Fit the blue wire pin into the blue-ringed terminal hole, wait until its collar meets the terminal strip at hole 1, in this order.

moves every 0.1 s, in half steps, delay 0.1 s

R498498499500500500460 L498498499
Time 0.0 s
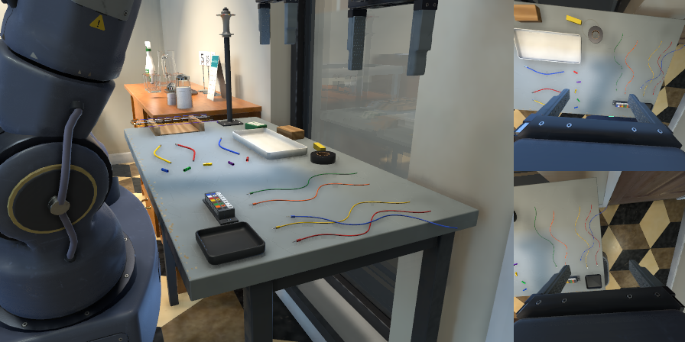C518 R543509383500600500540500408110e486448330 L510500459500600500540500408110e433448451

R495508501500502504460
R485522505498506511460
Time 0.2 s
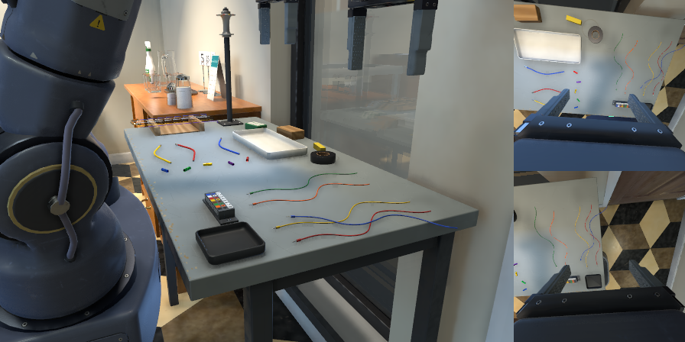C518 R543509383500600500540500408110e486448330 L510499459500600500540500408110e433448451

R475540511496512519500
R465556517494514526460
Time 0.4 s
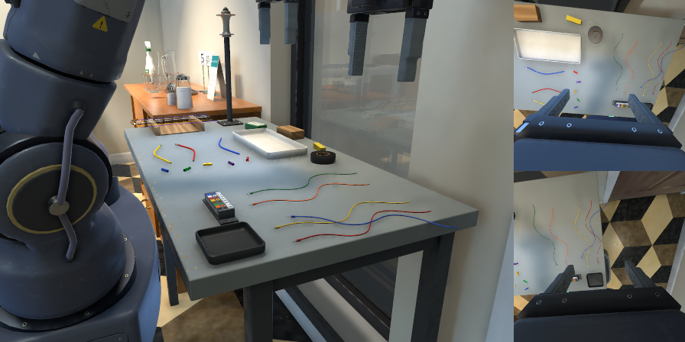C518 R541513384493600499536502407080e488449332 L510499459500600500540500408110e433448451

R461564519494516531460
R457566522494518534460
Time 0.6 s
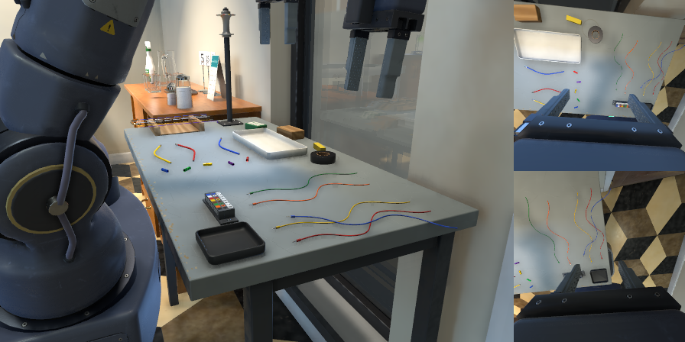C518 R538518386485599497532502405065e489450333 L510499459500600500540500408110e433448451

R457566522494518534461
R457566522494518534500
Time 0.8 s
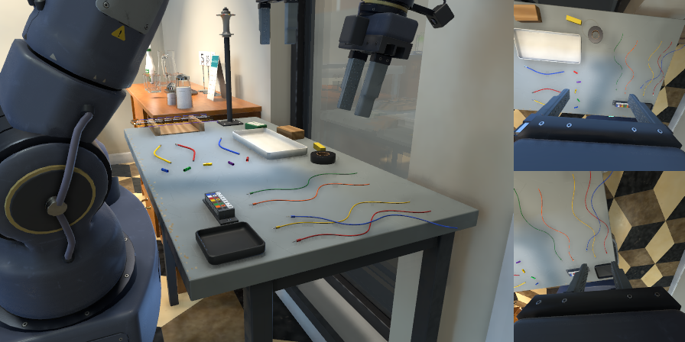C518 R534525388473596497525504403036e493452336 L510499459500600500540500408110e433448451

R458566520494518534500
R458564520494518531500
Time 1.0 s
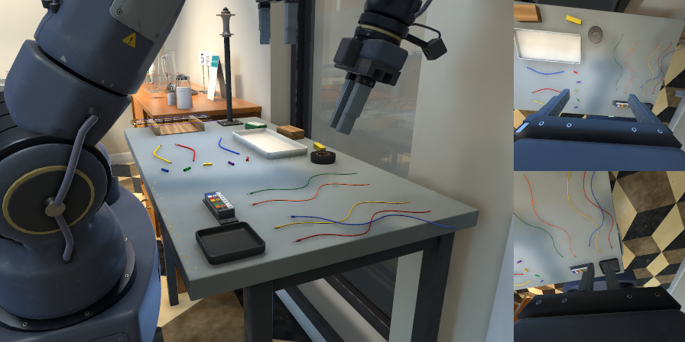C518 R529534391459591497517504401019e499457341 L510499459500600500540500408110e433448451

R461566519494518531500
R463566520495518532500
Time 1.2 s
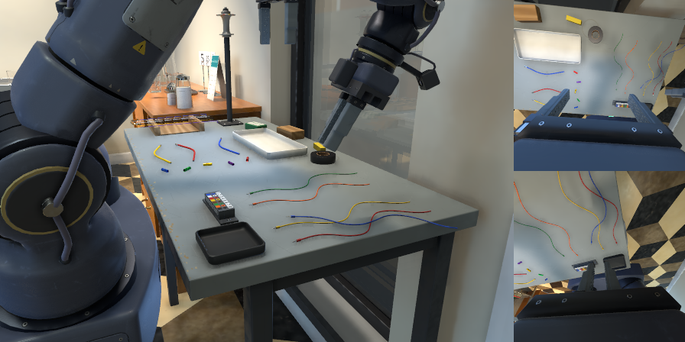C518 R525540393449586498510503401019e503460344 L510499459500600500540500408110e433448451

R467566518494518534500
R468566516495518532500
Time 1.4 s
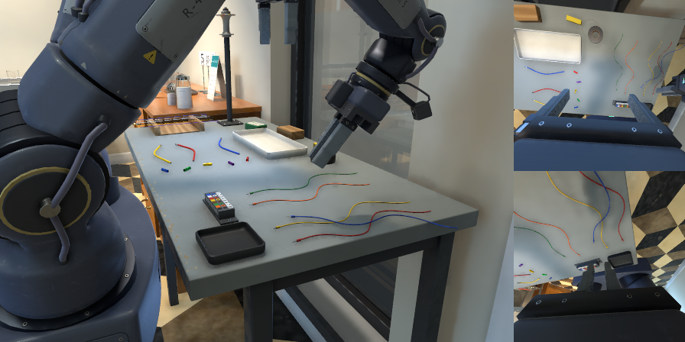C518 R522546395441581500505503400019e505462345 L510499459500600500540500408110e433448451

R474564513495514525500
R478564510498508515500
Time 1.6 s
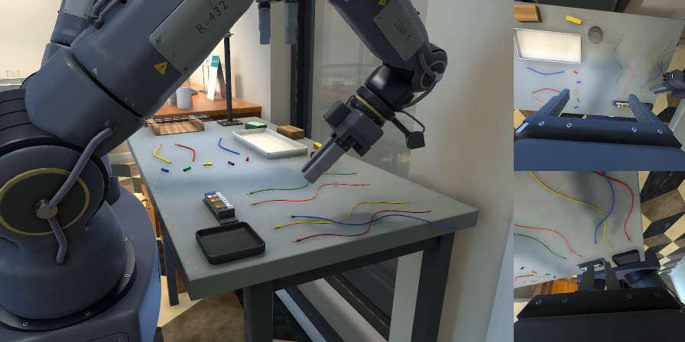C518 R519554397431573502498500400019e511470349 L510499459500600500540500408110e433448451

R483552509
R486538504
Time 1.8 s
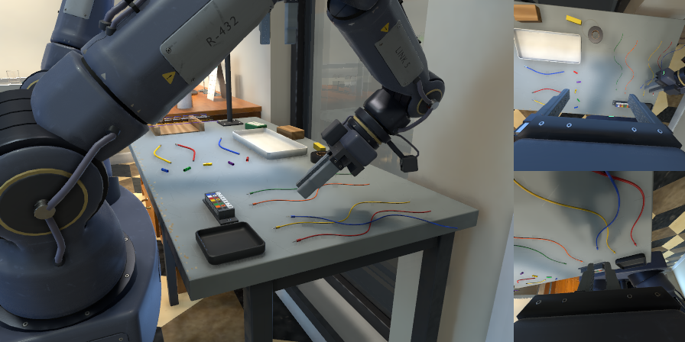C518 R517559397429571503496500400019e513472350 L510499459500600500540500408110e433448451

R492522502500500500500
R497512501
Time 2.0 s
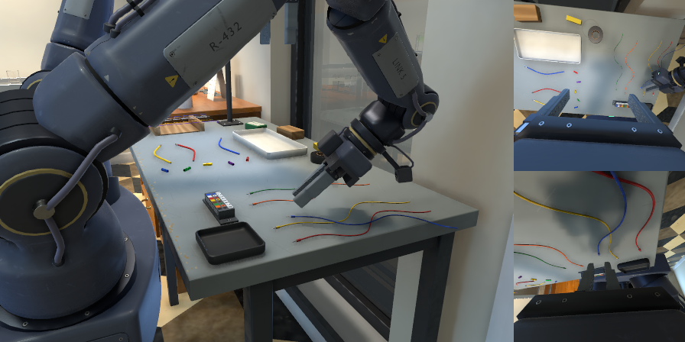C518 R516563398429571503496500400019e514474351 L510499459500600500540500408110e433448451

hold
hold
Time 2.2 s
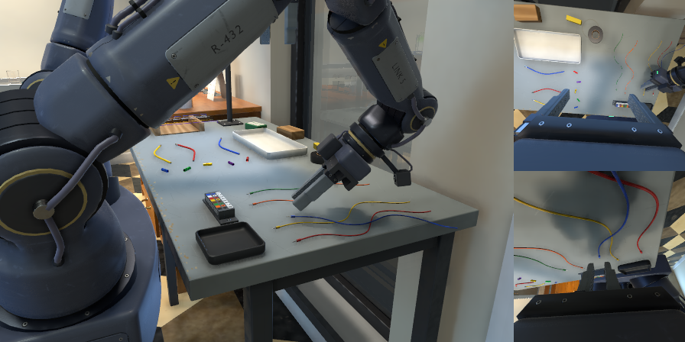C518 R516564398429570503496500400019e515475352 L510499459500600500540500408110e433448451

hold
hold
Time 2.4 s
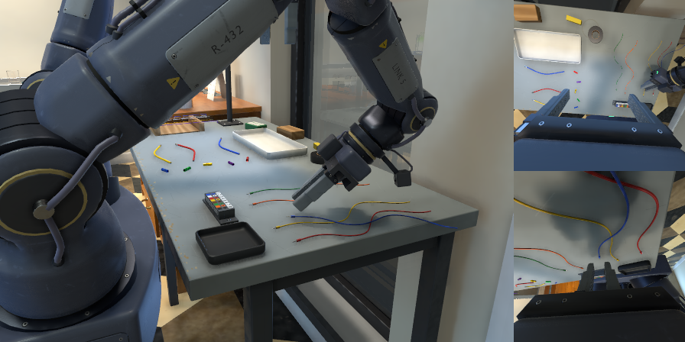C518 R516564398429570503496500400019e515475352 L510499459500600500540500408110e433448451

hold
R497498498
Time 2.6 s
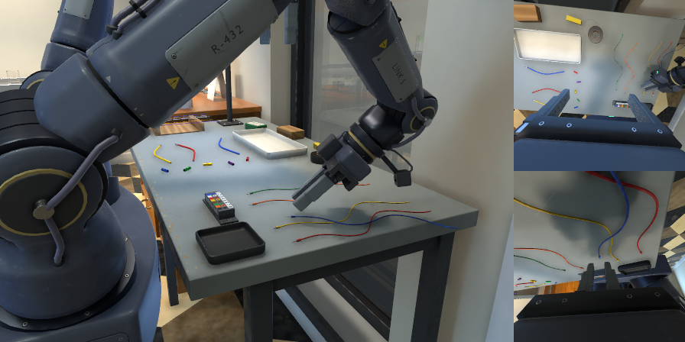C518 R516564398429571503496500400019e515475352 L510499459500600500540500408110e433448451

hold
hold
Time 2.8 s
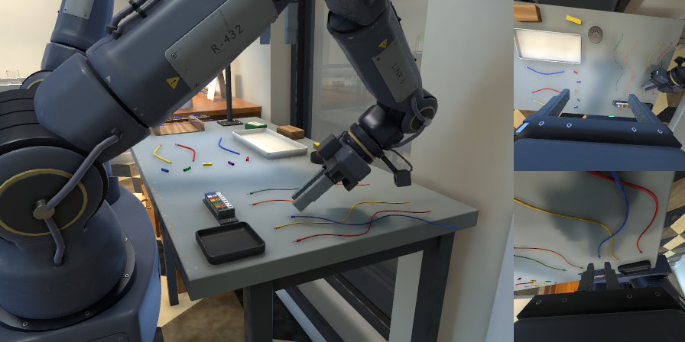C518 R516564398429571503496500400019e514474351 L510499459500600500540500408110e433448451

R498500499
R495510497
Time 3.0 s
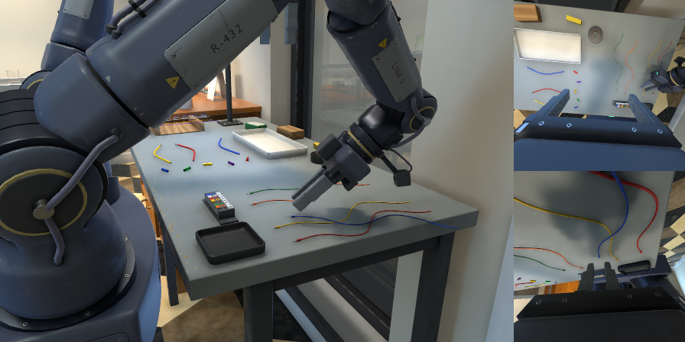C518 R516564398429571503496500400019e514475351 L510499459500600500540500408110e433448451

R493522496500498500500
R493524496
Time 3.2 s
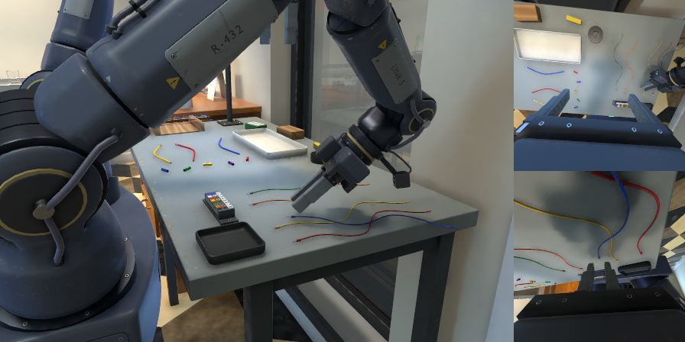C518 R516565398429571503496500400019e515475351 L510499459500600500540500408110e433448451

R497520498500498500500
R498510499
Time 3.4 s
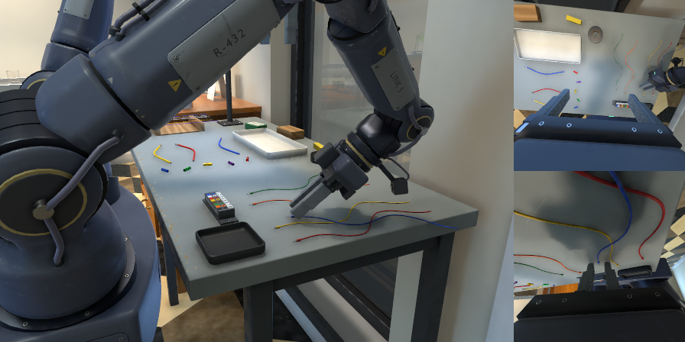C518 R515568398429570502498500400019e516476352 L510499459500600500540500408110e433448451

R498504499
hold
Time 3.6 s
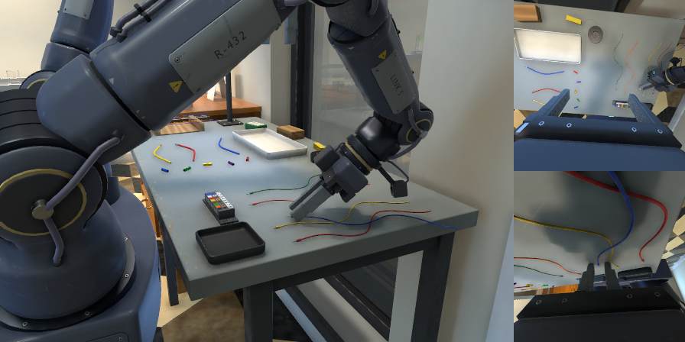C518 R515568398429570502498500400019e516477352 L510499459500600500540500408110e433448451

hold
R500502500500500500481
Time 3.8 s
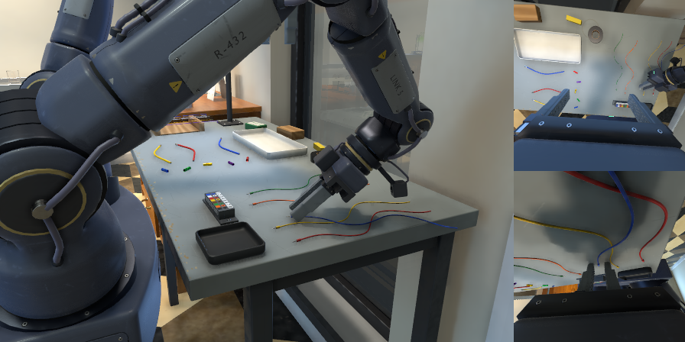C518 R515568398429570502498500400019e516477352 L510499459500600500540500408110e433448451

hold
R502500501
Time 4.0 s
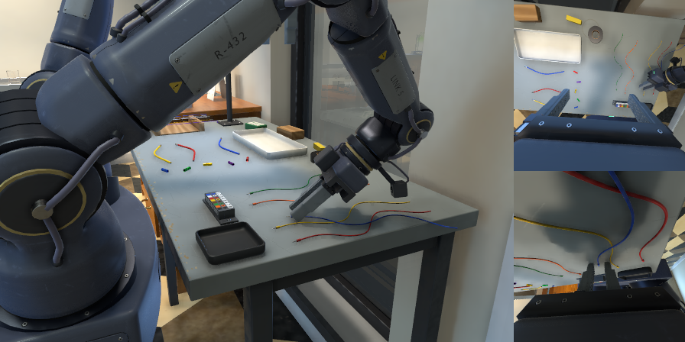C518 R515568398429570501498500400018e516477353 L510499459500600500540500408110e433448451

hold
hold
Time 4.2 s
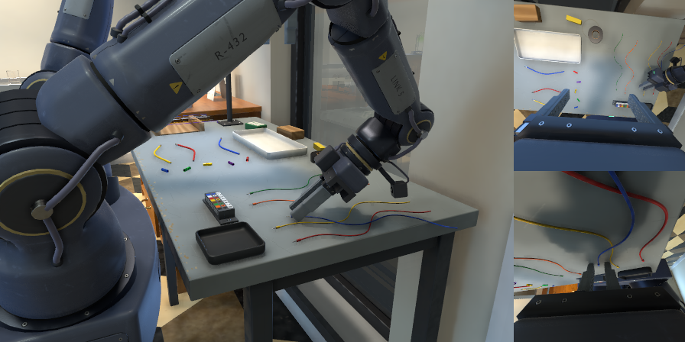C518 R516568398429570501498500400008e516477353 L510499459500600500540500408110e433448451

hold
hold
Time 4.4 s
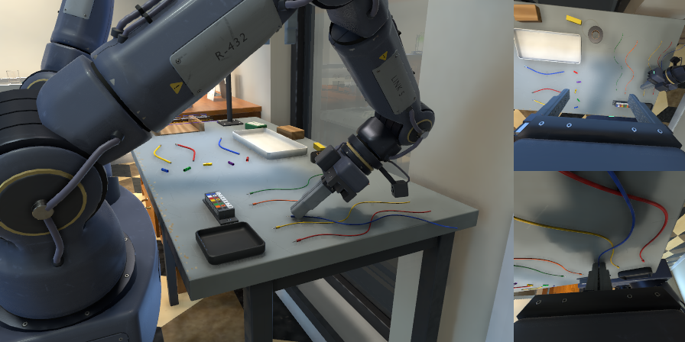C518 R516568398429570502498500400001e516477353 L510499459500600500540500408110e433448451

hold
hold
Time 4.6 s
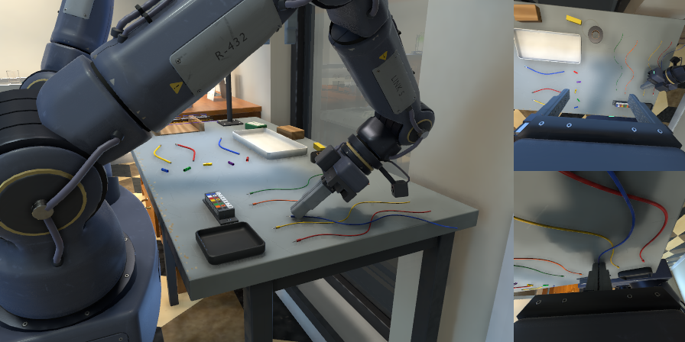C518 R516568398429570502498500400001e516477353 L510499459500600500540500408110e433448451

hold
Re509506484
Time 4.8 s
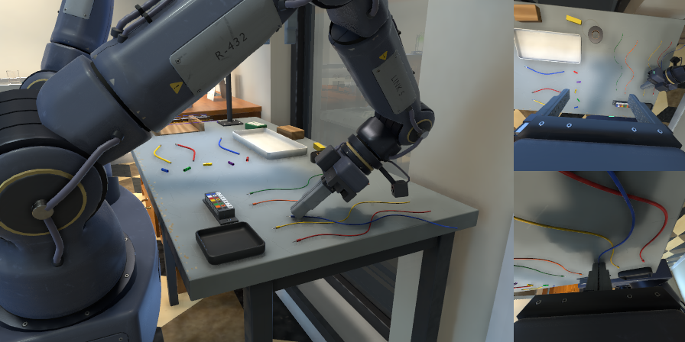C518 R516568398429570502498500400001e516477353 L510499459500600500540500408110e433448451

Re514512476
R497498498499500497500e511508477
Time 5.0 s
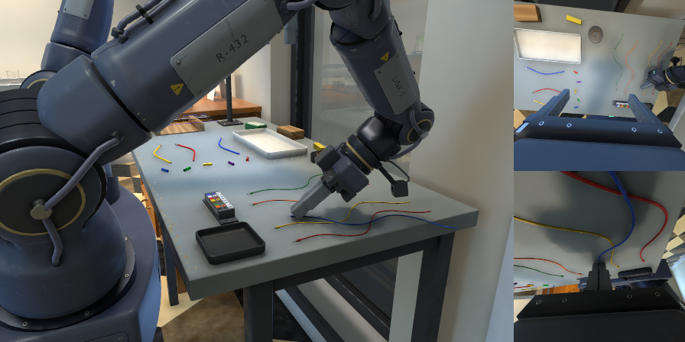C518 R516568398429570502498500400001e516477352 L510499459500600500540500408110e433448451

R494488499502498492500e493486489
R490478501504496486500
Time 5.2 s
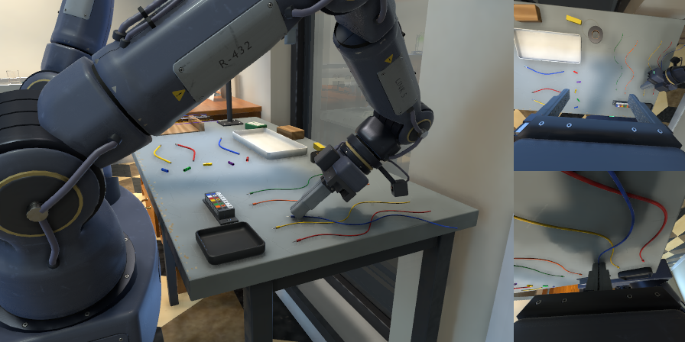C518 R515568398430571501498500400001e518478349 L510499459500600500540500408110e433448451

R488472505505496475500
R484472507506494469500
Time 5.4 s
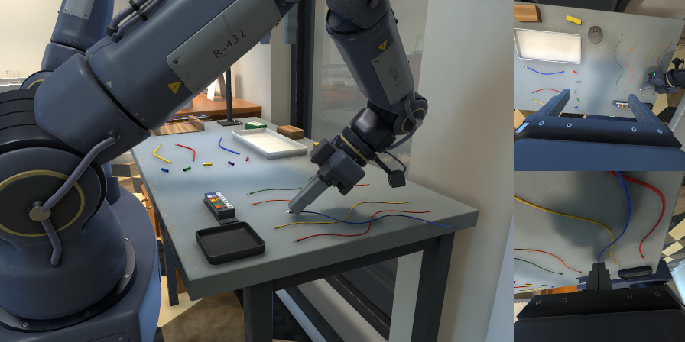C518 R514565398436577502500502400001e514472348 L510499459500600500540500408110e433448451

R480472507507492465500
R477476508507492465500
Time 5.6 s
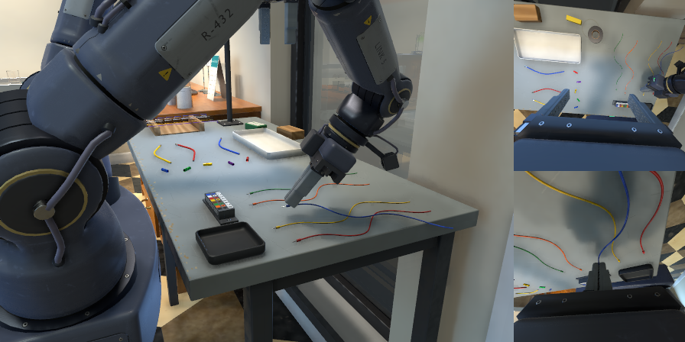C518 R512562399446584502503504400001e508466346 L510499459500600500540500408110e433448451

R476478509508492463500
R475478511508492463500
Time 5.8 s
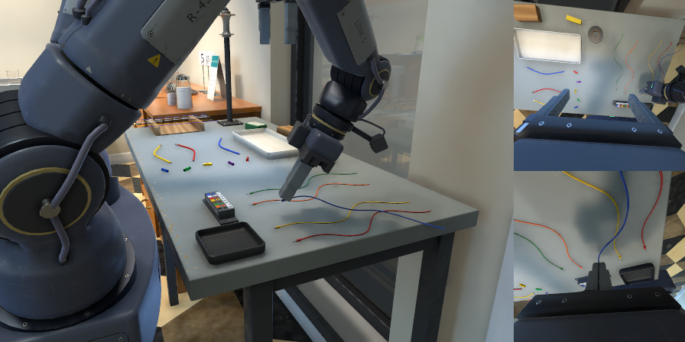C518 R511561400454589503505506400001e505463346 L510499459500600500540500408110e433448451

R472480512508492463500
R471482511508494463500
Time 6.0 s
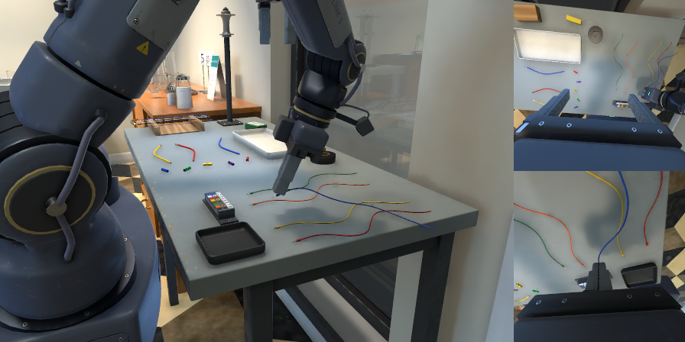C518 R508559401466594504509507401001e499458344 L510499459500600500540500408110e433448451

R469484510508494463500
R468486511507492465500
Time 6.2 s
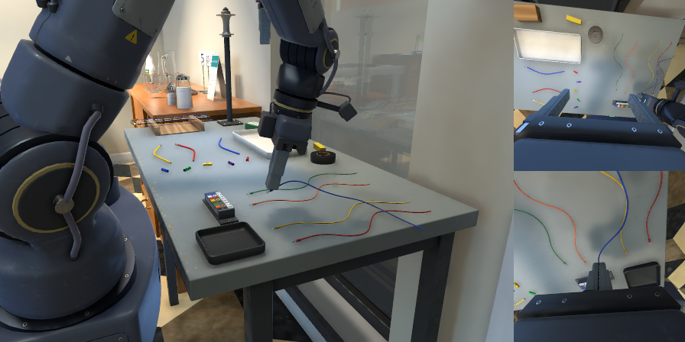C518 R505557402479598506512508401001e493453343 L510499459500600500540500408110e433448451

R467488513507492465500
R467490513507492465500
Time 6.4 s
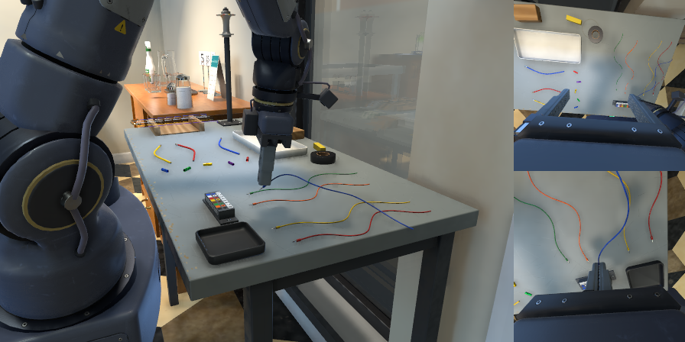C518 R501556404495600508517509402001e484448341 L510499459500600500540500408110e433448451

R466492510507492465500
R465494512507494465500
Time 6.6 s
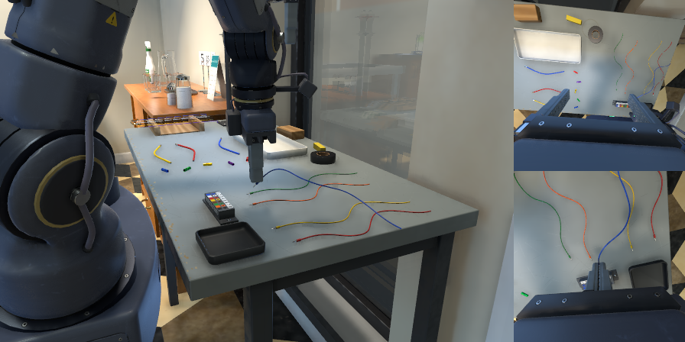C518 R499555405504599510520509403001e481447341 L510499459500600500540500408110e433448451

R465496512508494463500
R465498512508492463500
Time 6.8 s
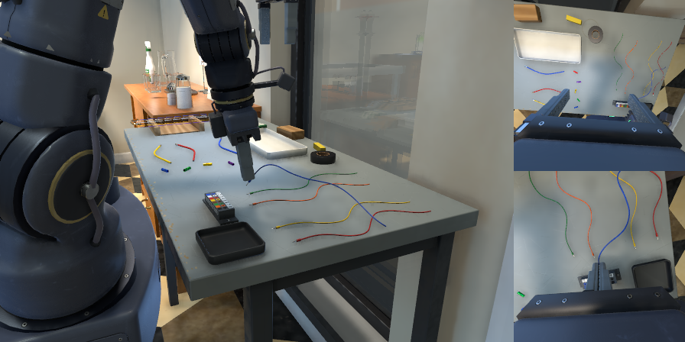C518 R495555406516598512524508403001e475445342 L510499459500600500540500408110e433448451

R465500512508492463500
R465502512507492465500
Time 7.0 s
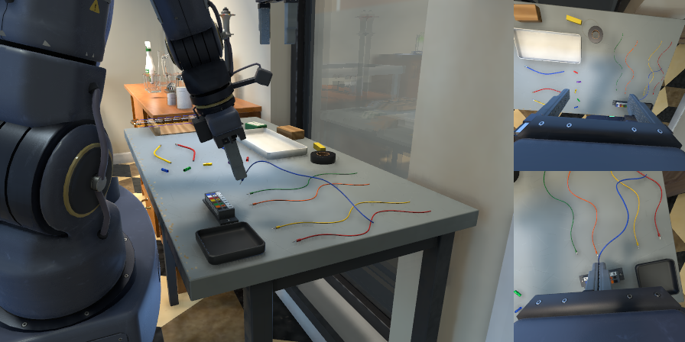C518 R492555408529594516528507404001e469443344 L510499459500600500540500408110e433448451

R466502510507494465500
R466504510508494463500
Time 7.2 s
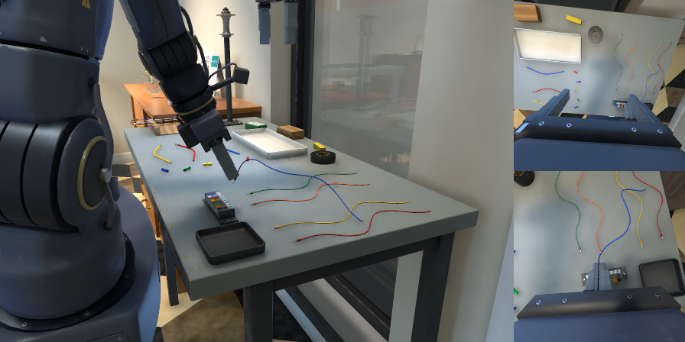C518 R488555409540590519531506405001e462442347 L510499459500600500540500408110e433448451

R469506510508492463500
R469508510507492465500
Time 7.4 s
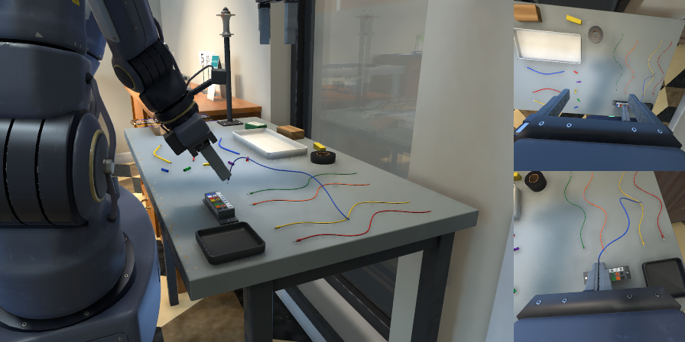C518 R484556411554581523535503406001e448443354 L510499459500600500540500408110e433448451

R477508508508494470500
R480508507508496475500
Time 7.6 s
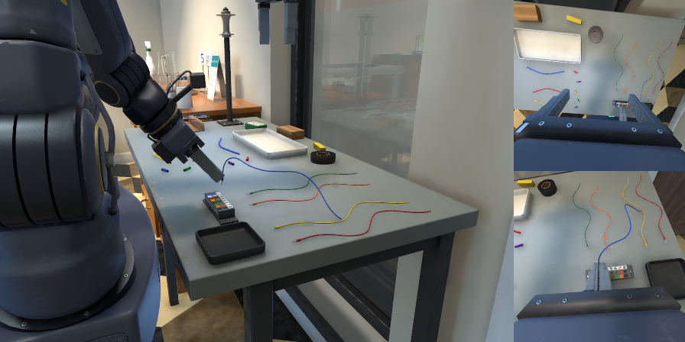C518 R482557412562574526538501407001e439445359 L510499459500600500540500408110e433448451

R480512507505498484500
R478514506
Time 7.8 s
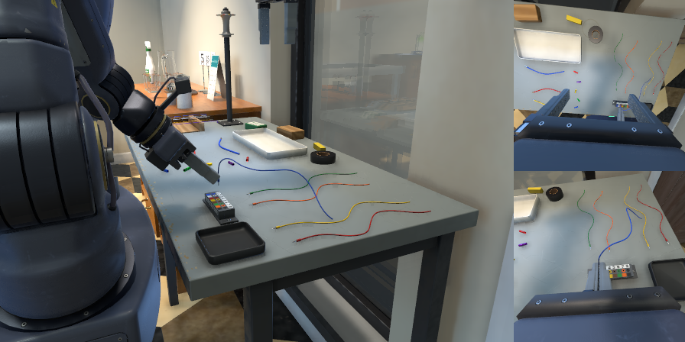C518 R480558412566569528539500408001e433447362 L510499459500600500540500408110e433448451

R486512504
R492506502
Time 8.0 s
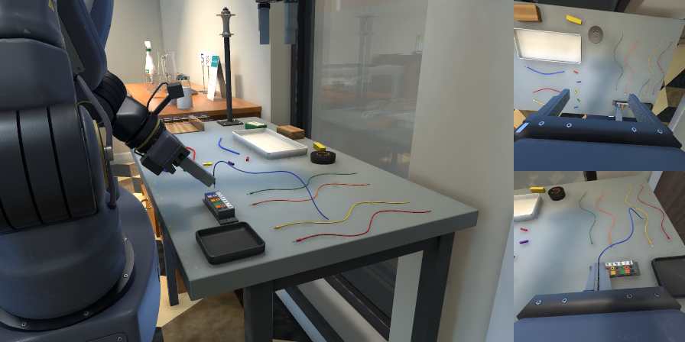C518 R478559413567569528539500408001e432448363 L510499459500600500540500408110e433448451

R496502500500498500500
hold
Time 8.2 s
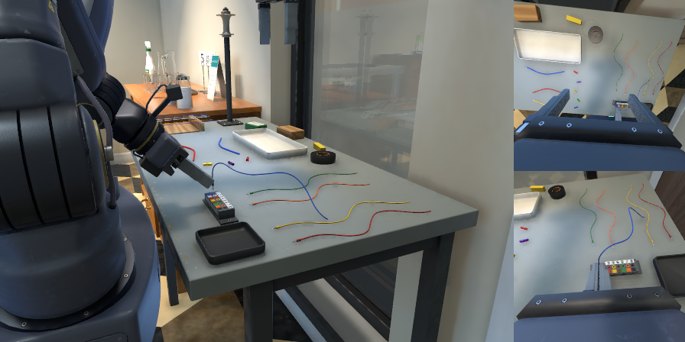C518 R478560413566569528539500408001e431448364 L510500459500600500540500408110e433448451

hold
hold
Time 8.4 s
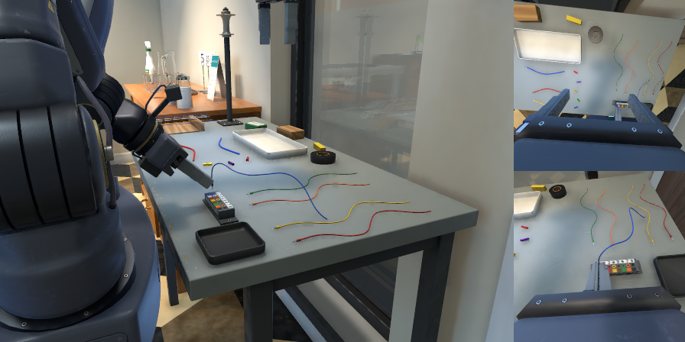C518 R478560413566569529539500408001e431448364 L510500459500600500540500408110e433448451

R498504499
R498508499
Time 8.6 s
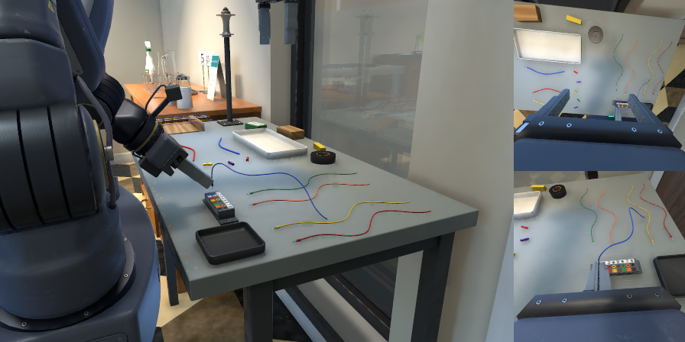C518 R478560413566569528539500408001e431449364 L510499459500600500540500408110e433448451

R498508499
R498506499
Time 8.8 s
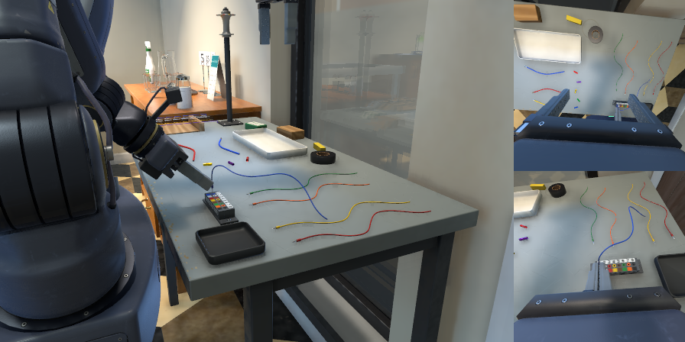C518 R478561413566569528539500408001e430449365 L510499459500600500540500408110e433448451

R499506497e506502510
R499504497e513500510
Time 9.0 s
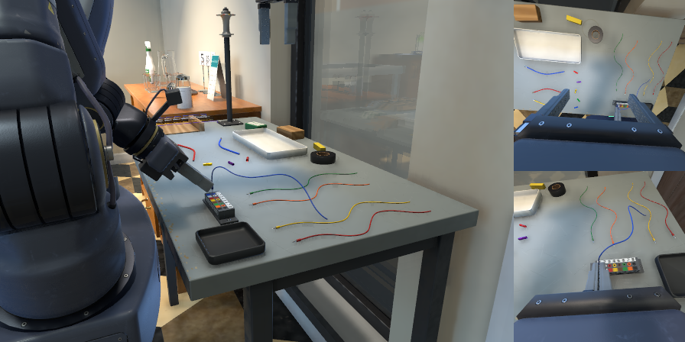C518 R478562413566569528539500408001e430449366 L510499459500600500540500408110e433448451

R498504499499500502500e515500506
R498506499497500505500e518498501
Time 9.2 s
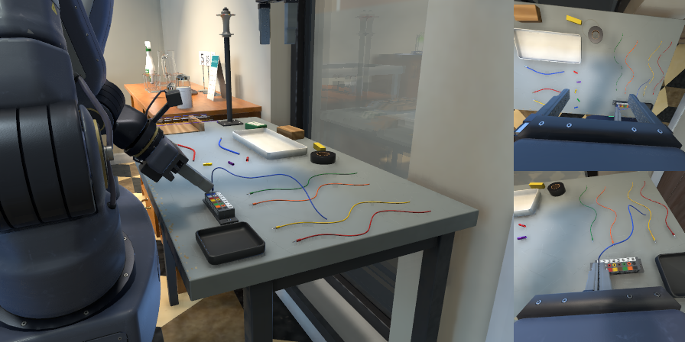C518 R478562413566569528539500408001e431449367 L510499459500600500540500408110e433448451

R498506499494500515500e535490492
R497504498491500523500
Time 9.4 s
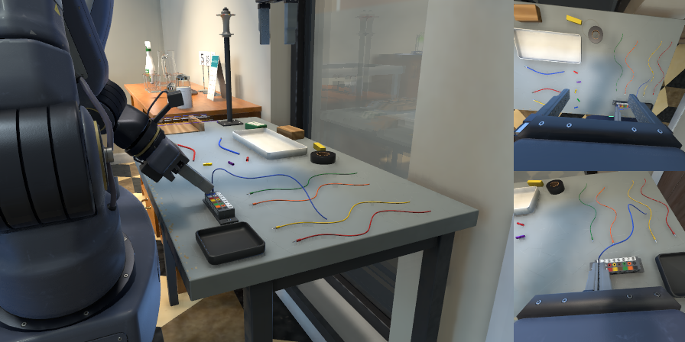C518 R478563413565571527539500408001e433449367 L510500459500600500540500408110e433448451

R497504498489500526500
R495504497490500524500
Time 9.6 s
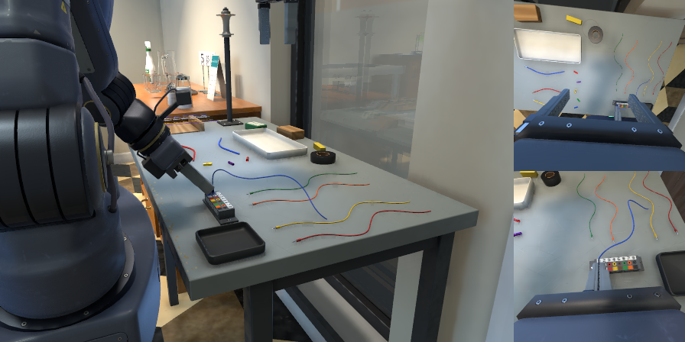C518 R478563413559577525539500408001e437448366 L510499459500600500540500408110e433448451

R495504497492500521500
R495506497493500517500
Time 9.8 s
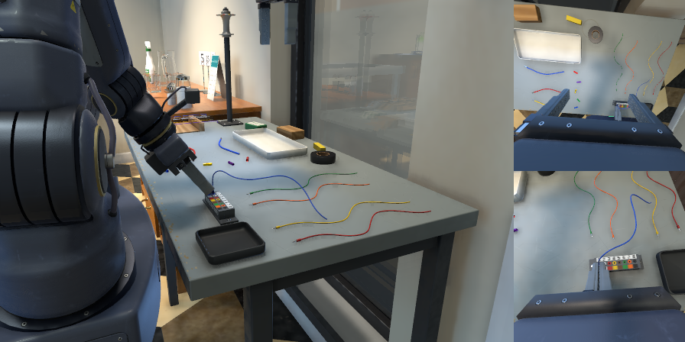C518 R478563413552582522539500408001e444446364 L510500459500600500540500408110e433448451

R497504498496500511500
R497506498
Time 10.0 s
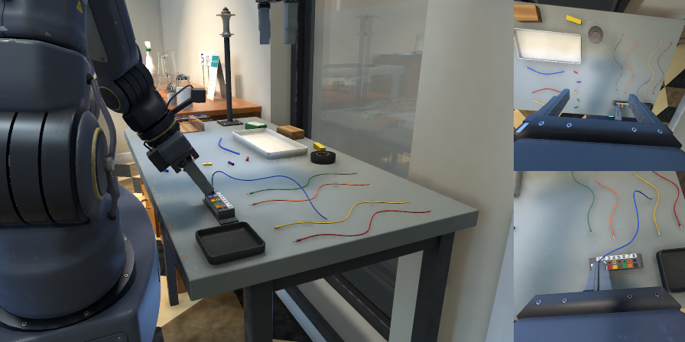C518 R477563413548585520538500408001e449445362 L510499459500600500540500408110e433448451

hold
hold
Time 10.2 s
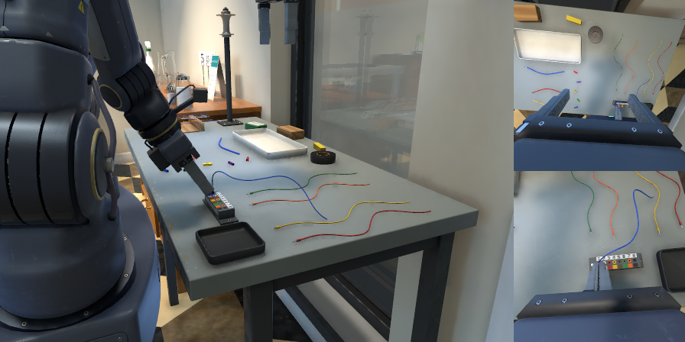C518 R477563413548585520538500408001e449445362 L510499459500600500540500408110e433448451

R497502498499498502532
R497500498
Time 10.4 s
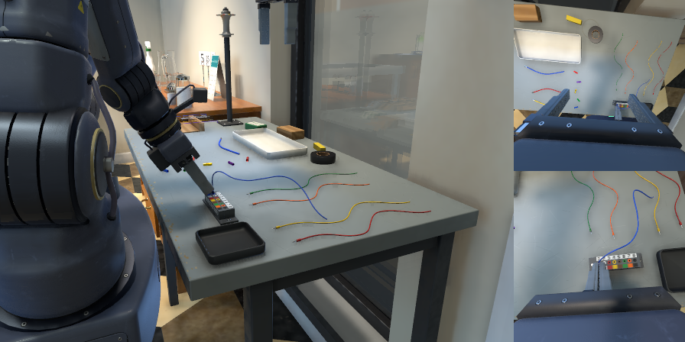C518 R477563413548585520539500408001e449445362 L510500459500600500540500408110e433448451

R497498498
hold
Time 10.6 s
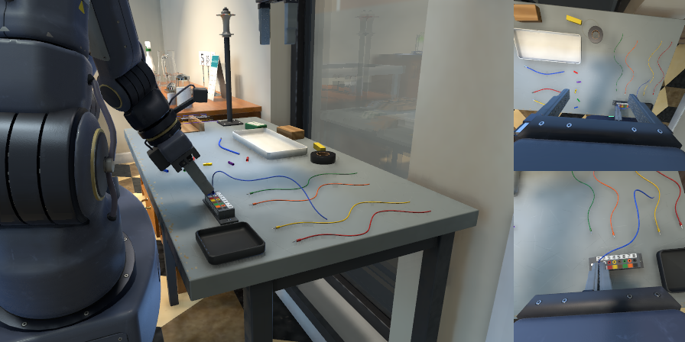C518 R477563413547586520539500408016e450445362 L510500459500600500540500408110e433448451

hold
hold
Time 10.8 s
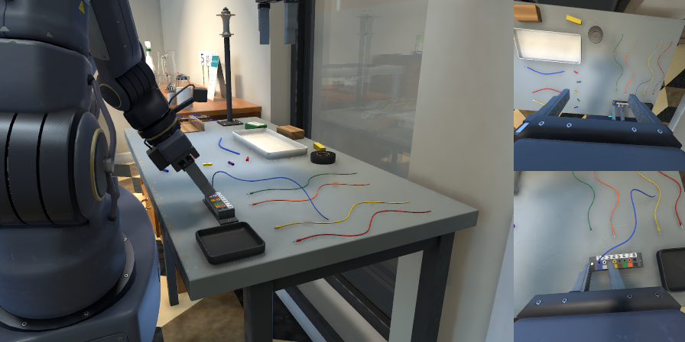C518 R477563413547586520539500408033e450445362 L510499459500600500540500408110e433448451

hold
hold
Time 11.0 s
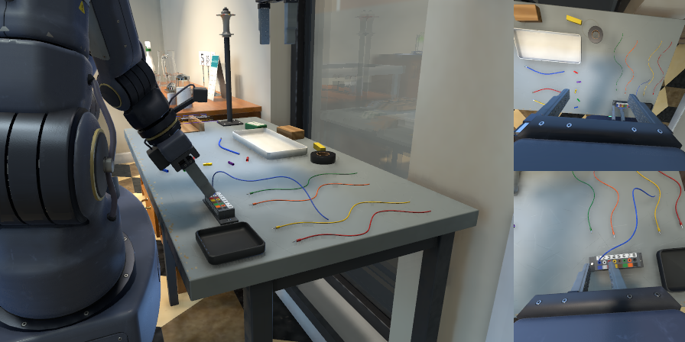C518 R477563413547586520539500408033e450445362 L510499459500600500540500408110e433448451

hold
R493486496
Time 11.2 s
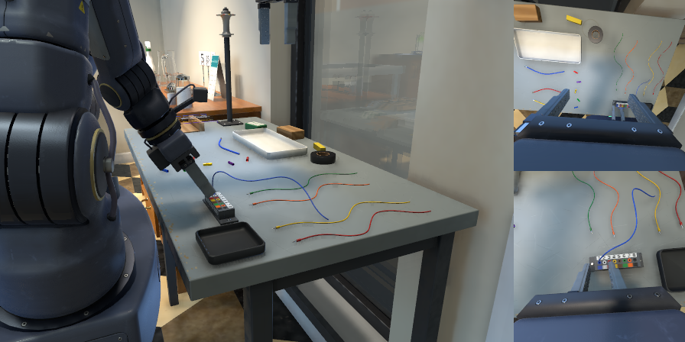C518 R477563413547586520539500408033e450445362 L510499459500600500540500408110e433448451

R483470493
R475450488
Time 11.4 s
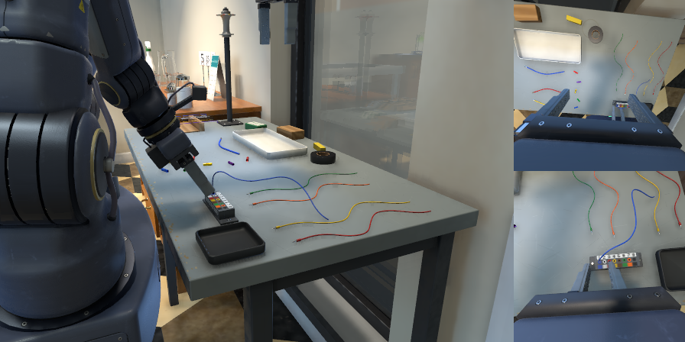C518 R476561413547586520539500408033e450445361 L510499459500600500540500408110e433448451

R468440484
R470442485
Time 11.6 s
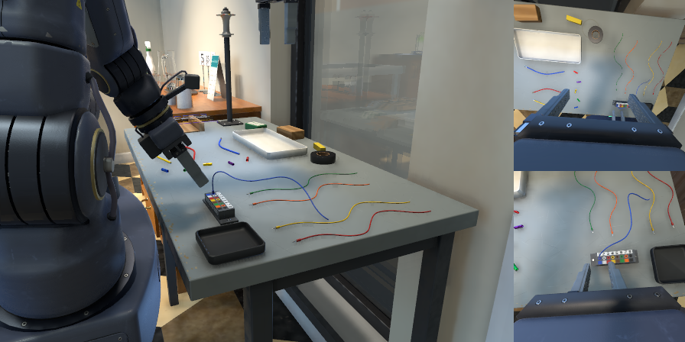C518 R474556412547586520539500408033e451443355 L510499459500600500540500408110e433448451

R475452488
R483468493
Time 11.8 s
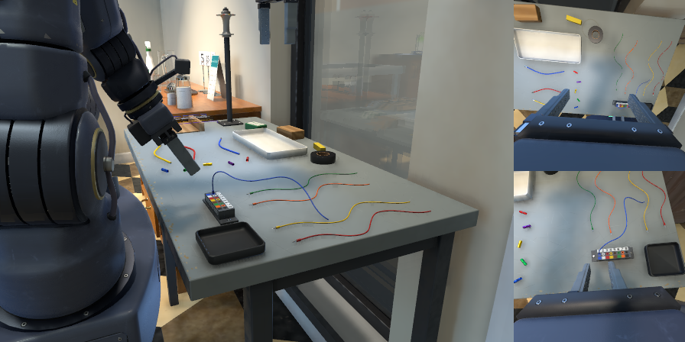C518 R470550410547586520539500408033e452442348 L510499459500600500540500408110e433448451

R490482497
hold
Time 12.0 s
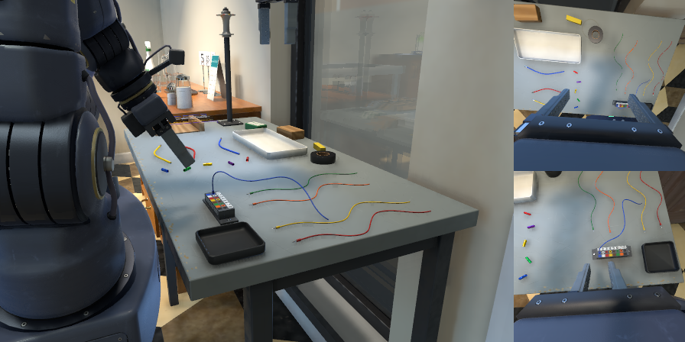C518 R469547410547586520539500408033e452441344 L510499459500600500540500408110e433448451

hold
hold
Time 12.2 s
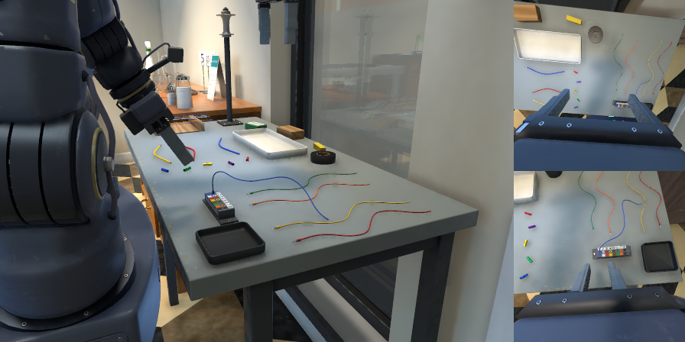C518 R469547410547586520539500408033e452441344 L510499459500600500540500408110e433448451

hold
hold
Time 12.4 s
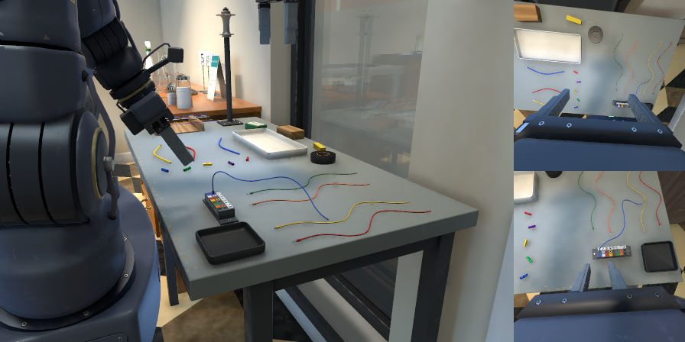C518 R469547410547586520539500408033e452441344 L510499459500600500540500408110e433448451

hold
hold
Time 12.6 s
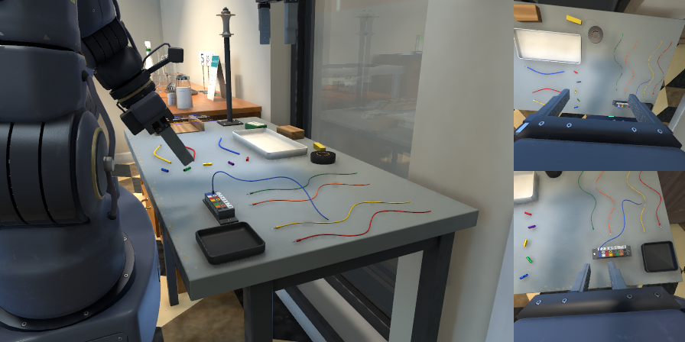C518 R469547410547586520539500408033e452441344 L510499459500600500540500408110e433448451

hold
hold
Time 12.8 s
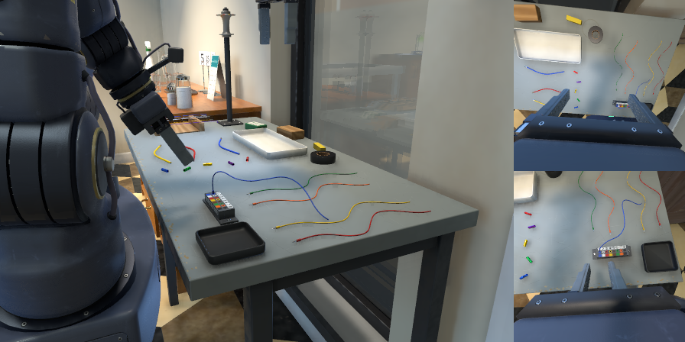C518 R469547410547586520539500408033e452441344 L510499459500600500540500408110e433448451

hold
hold
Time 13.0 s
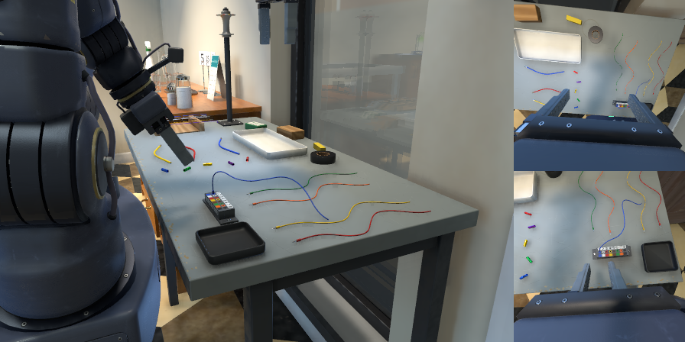C518 R469547410547586520539500408033e452441344 L510499459500600500540500408110e433448451

hold
hold
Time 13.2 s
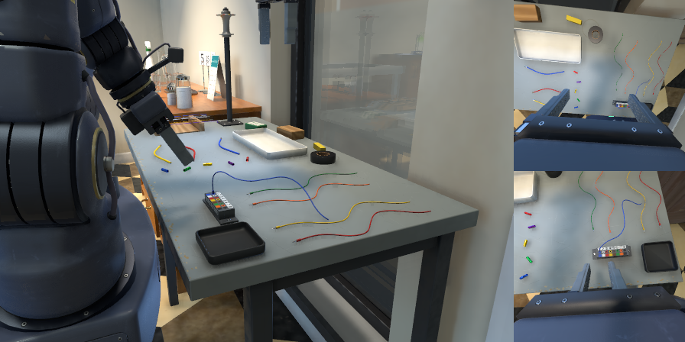C518 R469547410547586520539500408033e452441344 L510499459500600500540500408110e433448451

hold
hold
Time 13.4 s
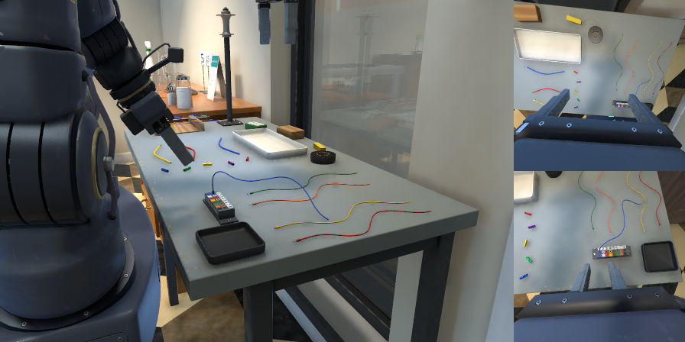C518 R469547410547586520539500408033e452441344 L510499459500600500540500408110e433448451

hold
hold
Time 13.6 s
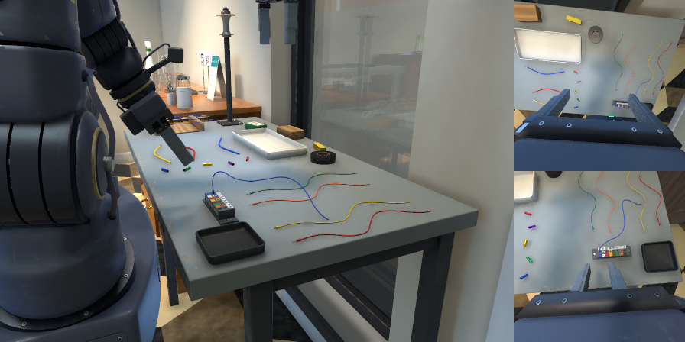C518 R469547410547586520539500408033e452441344 L510499459500600500540500408110e433448451

done
